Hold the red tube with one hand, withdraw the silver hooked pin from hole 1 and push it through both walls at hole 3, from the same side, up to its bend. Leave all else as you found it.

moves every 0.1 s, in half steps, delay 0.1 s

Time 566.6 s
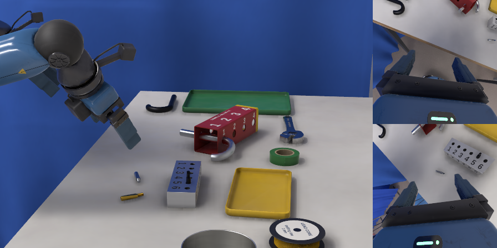C517 R467584520529578556566527430094e371552491 L424584601570572506508500400094e306521597

hold
R500500502 L504500499496496501500
R497500506500498498493 L513500498490490500500
R492500511499494496500 L525498495479478502500
R489500518497490493486 L541498489469462504500
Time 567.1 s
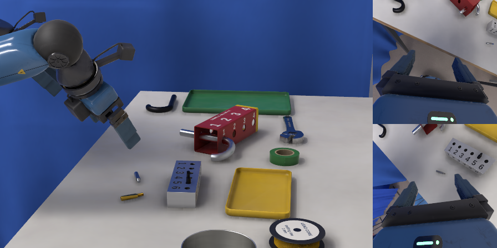C517 R467584521529577557567526430094e371552491 L426584601569572506514495401094e307522598

R483500523498488489500 L557498486458446505500
R480500529496486487479 L570500484450434507497
R480502531496484487500 L574500483446426506500
R480502531498484487493 L577498480446424504496
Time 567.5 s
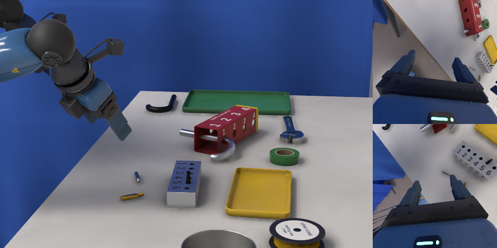C517 R463584527530577557575518437073e367553492 L440584597562578509554466423094e322535608

R480502531498484487500 L577498480451422503500
R478502531496484487493 L575498481453418502500
R478502533496484487500 L574500483456416498500
R480502533498484487492 L576502484456416496500
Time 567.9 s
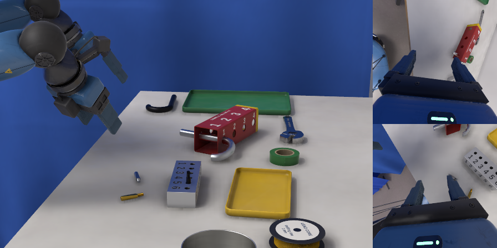C517 R459585533530575559583510445059e363553492 L454584593555583513583449475090e346548605

R478504533498482487500 L576500484458414494500
R478506531498484487493 L577500482461414493497
R478506531496484487500 L577502482463412491500
R478506533497484485493 L574502483465410490500
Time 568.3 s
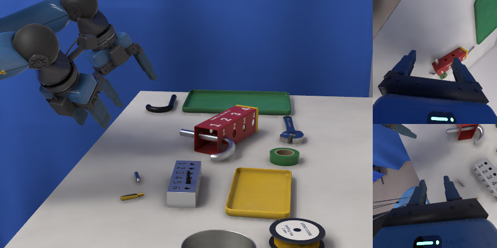C517 R454586540529574561590501456044e359553492 L471584589547586520573449545090e369553600

R480506533499484486500 L574502483468410486500
R480506533498484487497 L576502484470408484500
R478508533498484487500 L576504484471408480500
R478510531499484486500 L577504482474408477500
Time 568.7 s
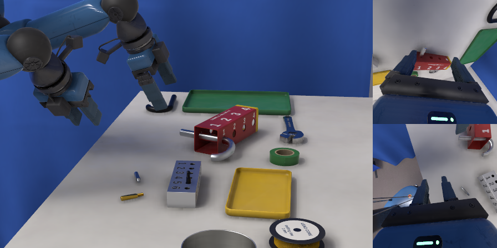C517 R449588548529572563594489469034e355554492 L490585585538588529510465593087e391552593

R478510531499484486500 L575504481476408475500
R478508533498484487500 L575504481478406474500
R480508529498486487500 L568504484480414474500
R483508523498488489500 L559502487484426475500
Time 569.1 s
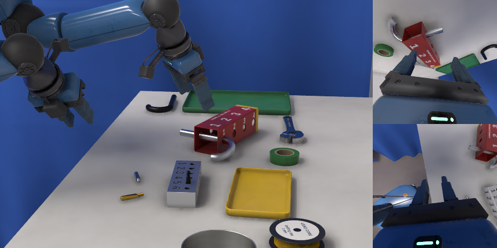C517 R445590555529570565596478481034e352553491 L507586581530587538442485580087e412545585

R487506518499492492500 L542502492489446480500
R492504513499494494500 L527502495492466486500
R495502507 L513500496496482491500
hold
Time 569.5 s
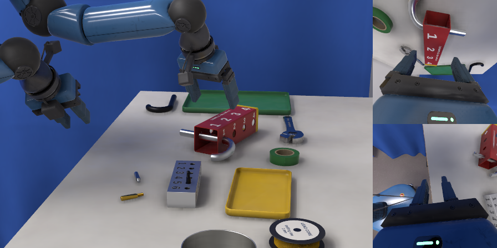C517 R442591559529569566595472487034e351553490 L515587579526587542416499554087e424538581

hold
L500500500
L500500500500500500496
L503508505
L506522509500500500493
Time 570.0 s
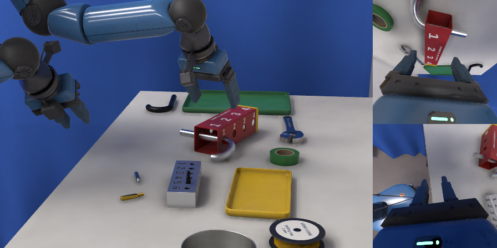C517 R442591559529569566595472487034e351553490 L515587579527587542415500553087e424538581

L510536514500498500500
L511544516
L513544519
L511538516500500500496
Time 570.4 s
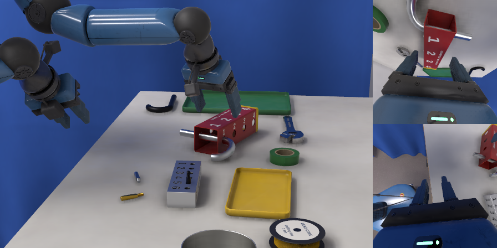C517 R442591559529569566595472487034e351553490 L518594581526587543415500552080e426537581

L509532516
L508528514500500500468
L504518509
hold
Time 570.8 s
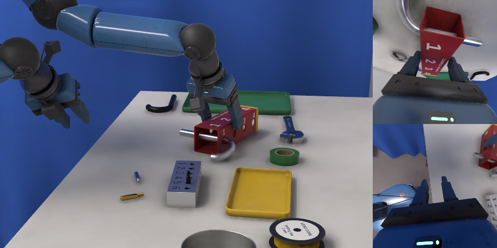C517 R442591559529569566595472487034e351553490 L520602585526587543414500552062e430535582

hold
hold
R501500504 L495504503500506500500
R503502507 L491504502500510500500
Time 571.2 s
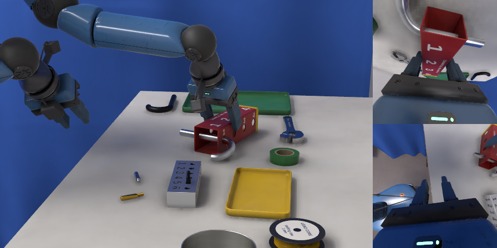C517 R442591559529569566595472487034e351553490 L520602585526586543415500552060e430534582

R506502509 L487504504500516500500
R508502512 L483504503500522500500
R508502514 L477504502500530500500
R509504516 L475504504500534500500
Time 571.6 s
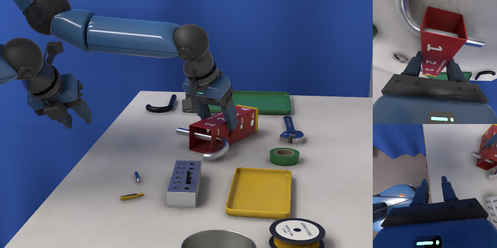C517 R443592560529569566595472487034e352553491 L518602586530586540420500560060e424539584

R511508520 L473504503500534500500
R514508523 L473504503500534500500
R516508525 L473504503500536500500
R517508528 L473504503500536500500
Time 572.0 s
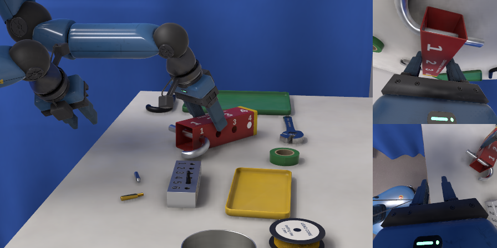C517 R446593565529569566595472487034e356554492 L513602586539586531438500578060e412546588

R519510530 L473504503500536500500
R519510532500498500500 L475504505500536500500
R519510532 L475504505500536500500
R519510530 L473504505500536500500
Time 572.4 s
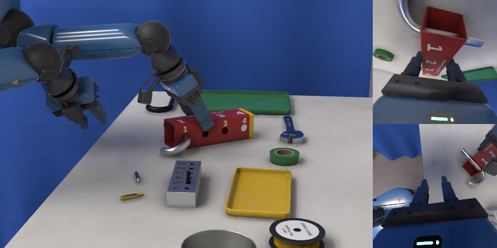C517 R450596571529569566595472487034e362553495 L507602587546587520461500592060e402550592

R519510530 L473504503500536500500
R519510528 L475504504500536500500
R516508525 L475504504500536500500
R514506523 L475504505500536500500
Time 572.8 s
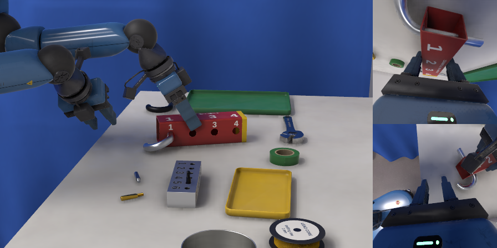C517 R454598577529569566595472488034e368552499 L503602588549587509483500599060e394552595

R512506521 L475504505500536500500
R511506518 L475504505500536500500
R507506516 L477504504500534500500
R506504511 L479504504500532500500
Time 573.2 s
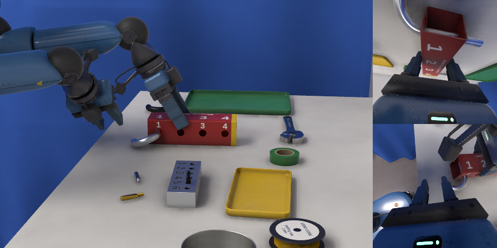C517 R457600582529569566595472488034e372551502 L498602589550587494513500599060e388553597

R504502509 L481504505500526500500
R505500507 L485504503500522500500
R503502505 L489504502500516500500
L491504502500510500500
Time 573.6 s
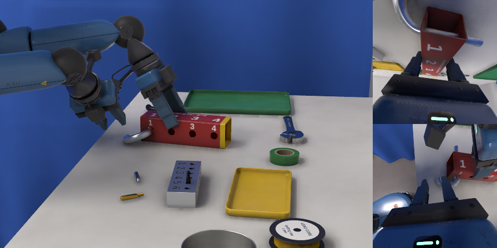C517 R458600584529569566595472488034e374551503 L494602590547587484532500595060e386553598

L494504501500506500500
hold
hold
R508510514500498500500
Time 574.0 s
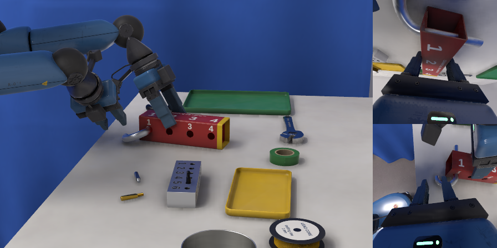C517 R458601585529569566595472488034e374551504 L493602590547586482535500594060e386553598

R514520525
R515526527500498500500
R514528525
R511526520
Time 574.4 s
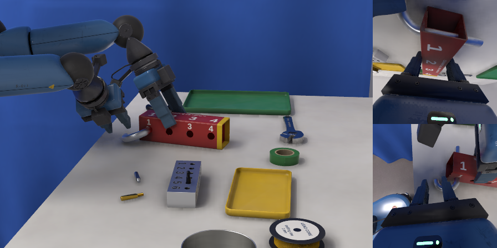C517 R461604589528569567595472489034e379549507 L493602590547586482535500594060e386553598

R504522511
R498512498
R493504484
R491500474
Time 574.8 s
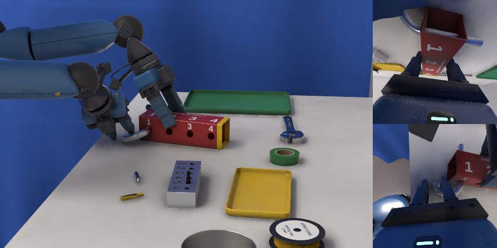C517 R462609591528569567595472489034e381548509 L493602590547586482535500594060e386553598

R488500467
R488502467
R489502470
R491502474
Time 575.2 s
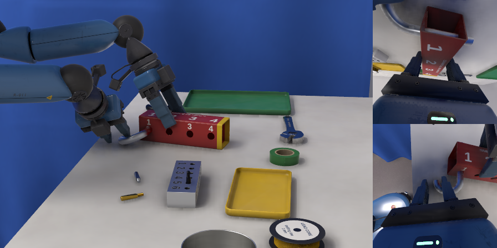C517 R460609585528569567595472489034e377550505 L493602590547586482535500594060e386553598

R495500481
R504486491500504502500
R516470501500508500500
R539458507500518500500
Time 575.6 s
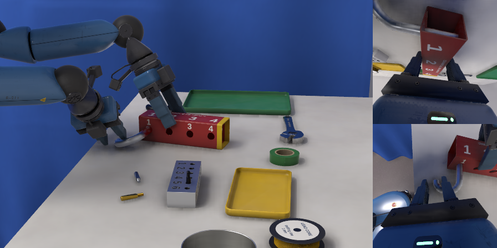C517 R459608581528569567595472489034e374551503 L493602590547586482535500594060e386553598

R557458509498524500503
R562474507498526500500
R558494507500524500500
R541512508500516500500
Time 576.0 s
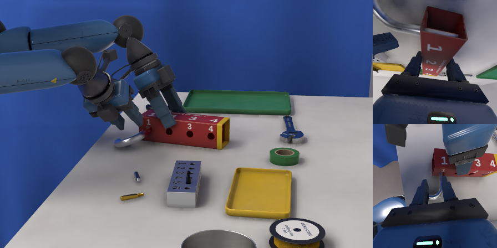C517 R470600582539569561592472473034e379549506 L493602590547586482535500594060e386553598

R523524510500506500495
R510530512
R506528511500500500463
hold
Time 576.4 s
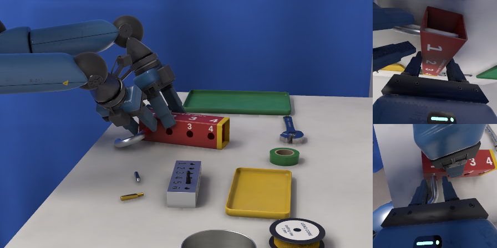C517 R476604584543569558590473467037e384547509 L493602590547586482535500594060e386553598

R500502502
hold
hold
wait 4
R493496484501500504500
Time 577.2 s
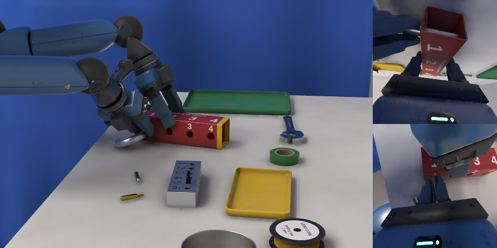C517 R476606585542569558590473467015e385546510 L493602590547586482535500594060e386553598

R486496467502500509500
R482498452504500511500
R480498441504500511500
R477498437
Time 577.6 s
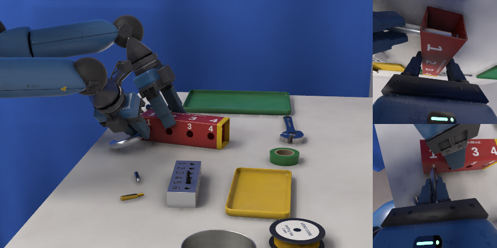C517 R474606579539571559592478466015e382548507 L493602590547586482535500594060e386553598

R481498438
R509498443500500500500
R540498450
R568498462
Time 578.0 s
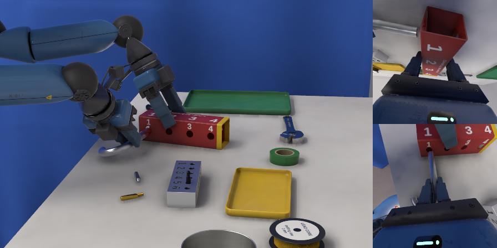C517 R471606565537571560592481466015e377551500 L493602590547586482535500593060e386553598

R581498470
R575496477
R560496485
R539496499
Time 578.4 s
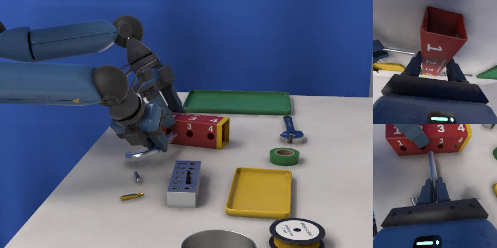C517 R487606558536571560592481466015e390546502 L493602590547586482535500593060e385553598

R523498510
R510498510
hold
hold
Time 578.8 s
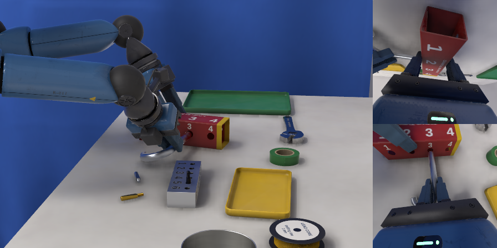C517 R493606559537571560592481466015e397542503 L493602590547586482535500593060e385553598

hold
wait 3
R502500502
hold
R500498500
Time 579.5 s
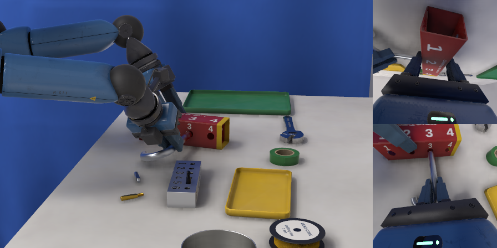C517 R493606559537571560592481466015e397542503 L493602590547586482535500593060e386553598

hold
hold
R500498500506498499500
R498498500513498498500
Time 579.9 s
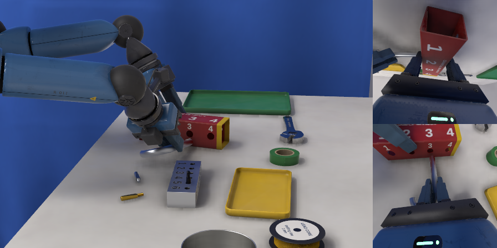C517 R493606559537571560592481466015e397542503 L493602590547586482535500593060e386553598

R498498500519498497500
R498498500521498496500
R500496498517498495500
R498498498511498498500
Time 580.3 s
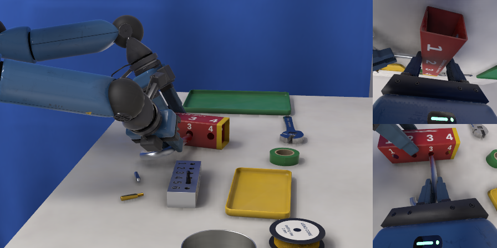C517 R493606559537562569592483465015e397543502 L493602590547586482535500593060e385553598

R500498500506500499500
hold
hold
R501498506500500498500
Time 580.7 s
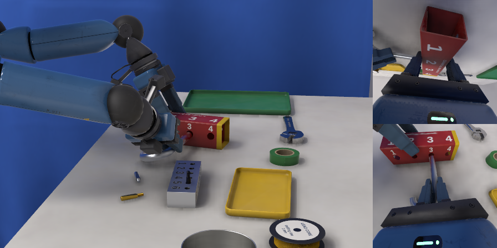C517 R493606559538558572592484465015e398542501 L493602590547586482535500593060e385553598

R502498511
R502498513500500498500
R504498511
R505498515
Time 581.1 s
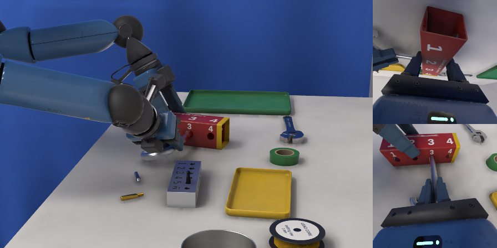C517 R493606561539558572592482465015e398542502 L493602590547586482535500593060e386553598

R506498521498498498500
R509498526499500496500
R511498530499500496500
R512498533
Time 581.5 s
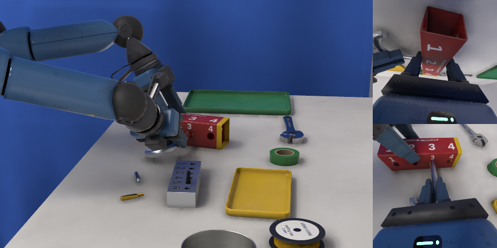C517 R495606566540557572592480465015e401540504 L493602590547586482535500593060e385553598

R512498535499500496500
R511498530499500496500
R509498526498500498500
R507498520498500498500
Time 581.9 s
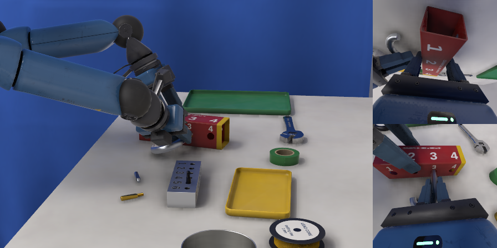C517 R498606573541557571591477466015e405537508 L493602590547586482535500593060e385553598

R505498515499500496500
R504498513
R504498513
R503498507500500498500
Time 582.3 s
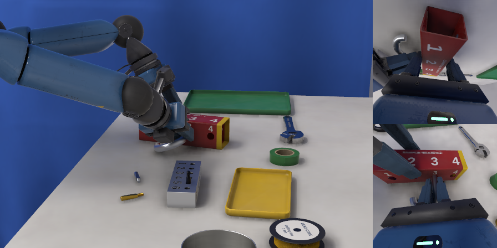C517 R499606576542557570590475466015e408534511 L493602590547586482535500593060e386553598

hold
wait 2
R500500502500500500511
R501500504
hold
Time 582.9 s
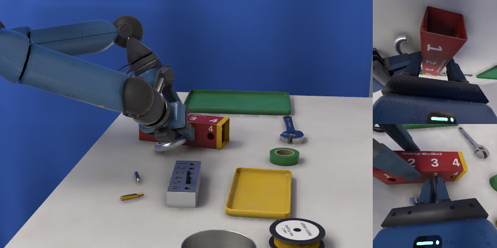C517 R499606577543557570590474466015e408534511 L493602590547586482535500593060e385553598

hold
hold
R498498498
R496488489
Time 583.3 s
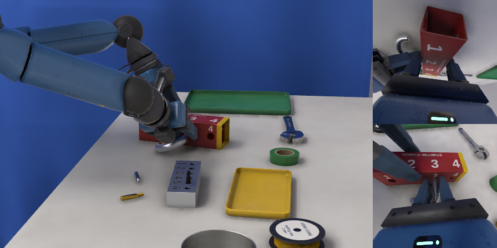C517 R499606577543557570590474466026e409533512 L493602590547586482535500593060e386553598

R491476480
R485476471491502502500
R483482468483504505500
R481492468476506508500
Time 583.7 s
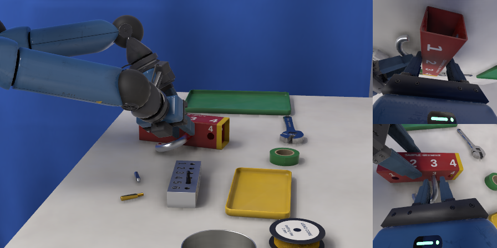C517 R497602573543559569590474466026e402539508 L493602590547586482535500593060e386553598

R481500470472508511500
R483506468470508511500
R483508468470508509500
R483510470474508507500
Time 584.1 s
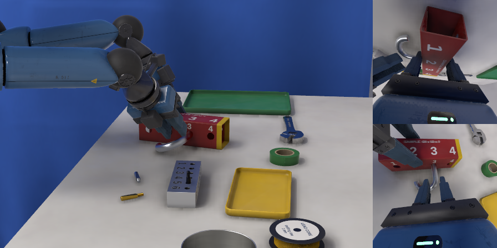C517 R493601566541574553590473466026e396543507 L493602590547586482535500593060e386553598

R485516473479506506500
R489528474487504504500
R491536480
R497528495
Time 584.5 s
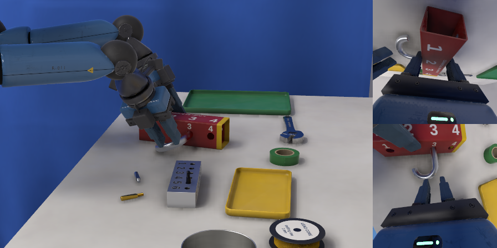C517 R490604560540583539590472467026e393544507 L493602590547586482536500593060e386553598

R504512513
R508502522
R510500524
R509500526
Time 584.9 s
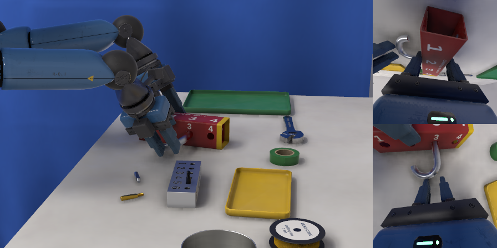C517 R490609561540583538590472466026e395543508 L493602590547586482535500593060e386553598

R509500526
R508500524
R510500524
R508500522
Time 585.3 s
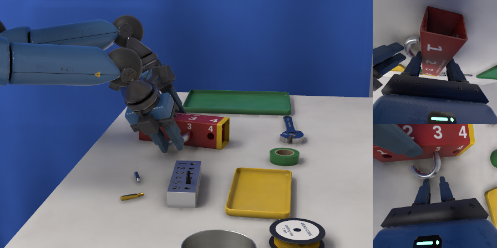C517 R492609566540583538590472466026e398540511 L493602590547586482536500593060e386553598

R507500518
R504502511
hold
hold
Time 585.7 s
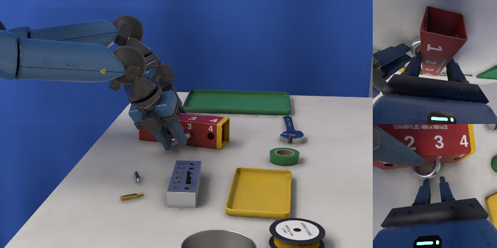C517 R493609569540583538590472466026e401538514 L493602590547586482535500594060e386553598

R496492489 L500504498500498502500
R488482475 L505504497500492502500
R473472456 L509504496500480502500
R461464446 L514504492500474502500
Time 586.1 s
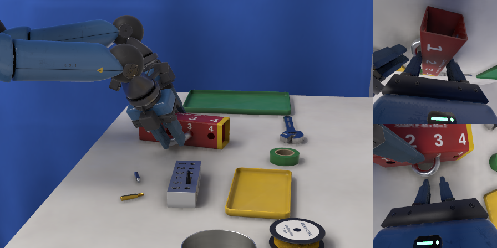C517 R492607567540583538590472466026e398540512 L494602590548586483534500594060e386553598

R450460440 L518504491500470502500
R444458437 L521504494500464502500
R442458439 L523504494500462502500
R446460441 L523504494500462502500
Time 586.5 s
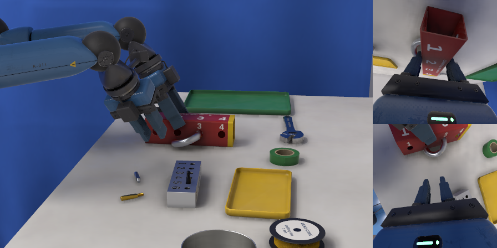C517 R481598554540583538590472466026e383548503 L497602589550586494512500599060e388553597

R454466449 L525504495500462502500
R464474461 L525504495500462502500
R478484476 L527504495500462502500
R488492486 L527504495500462502500
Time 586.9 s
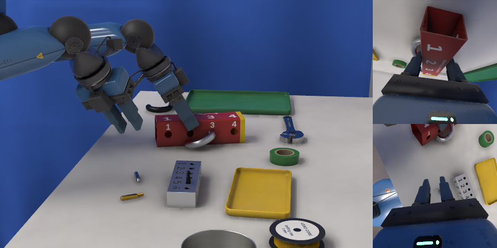C517 R471590543540583538590472466026e372552497 L503602588550586508483500599060e394552595

R497496493 L527504495500462502500
L527504497500460502500
L527504497500462502500
L527504497500462502500
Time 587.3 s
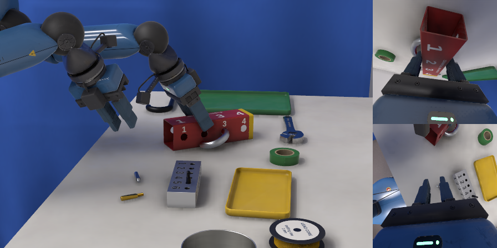C517 R469589541540583538590472466026e370552496 L508602587546586522456500590060e404549591

L527504497500462502500
L529504497500462502500
L529504497498462502500
L527504497498464502500
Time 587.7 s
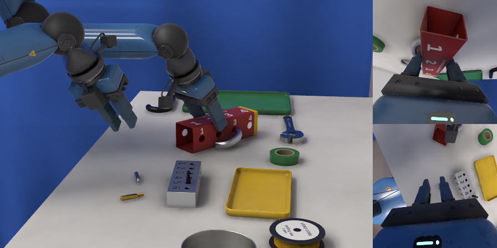C517 R469589541540583538590472466026e370552496 L514602586538586534433500574060e416544587

L521504498498470502500
L516504499498478502500
R500500502 L512504500498484502500
L508504499498488502500
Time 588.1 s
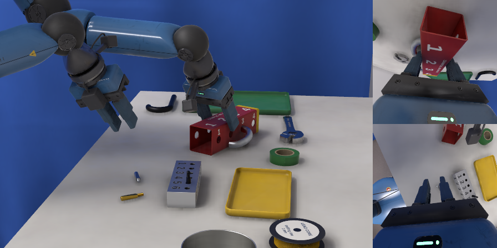C517 R469589541540583538590472466026e370552496 L519602585530586542418500558060e426537583

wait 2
L500504502
hold
L500504502498498502520
hold
L500502500
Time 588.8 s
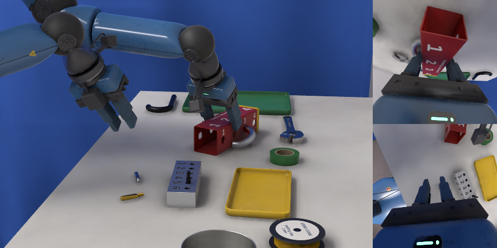C517 R469589541540583538590472466026e370552496 L520602585528586543416500554060e429535582

hold
hold
hold
L498496498
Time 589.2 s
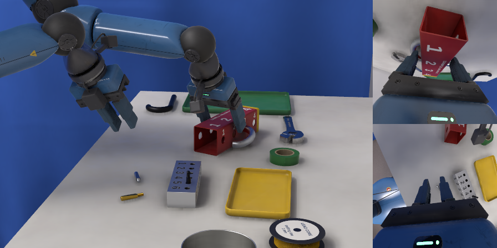C517 R469589542540583538590472466026e370552496 L520603585527586543415500553080e429535582

L495484493
L490470486
L486454477
L481440470
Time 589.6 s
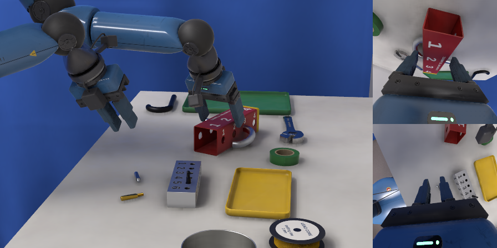C517 R469589541540583538590472466026e370552496 L519598583527587542415500553080e428536582

L481436470
L483444472
L487460481
L492476488
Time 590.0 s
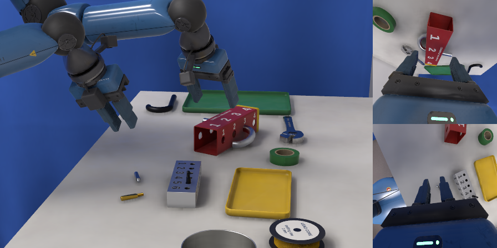C517 R469589541540583538590472466026e370552496 L515585576527587542415500553080e424538580

L497490495
hold
hold
hold
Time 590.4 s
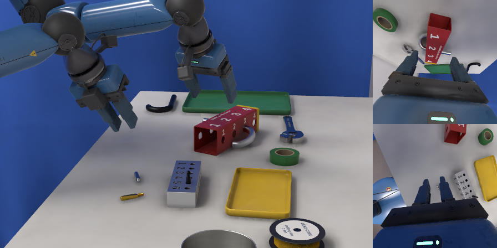C517 R469589541540583538590472466026e370552496 L514583575527587542415500553080e424538579

hold
hold
hold
hold
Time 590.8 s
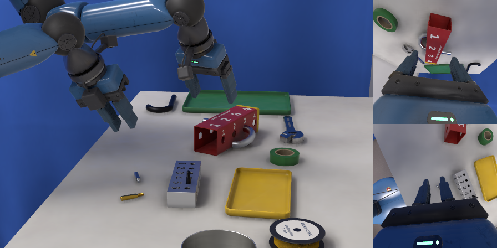C517 R469589541540583538590472466026e370552496 L514583575527587542415500553080e424538579

hold
hold
hold
hold
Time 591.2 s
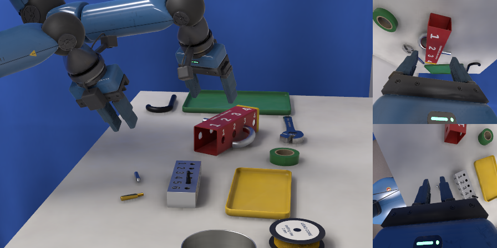C517 R469589541540583538590472466026e370552496 L514583575527587542415500553080e424538579

done
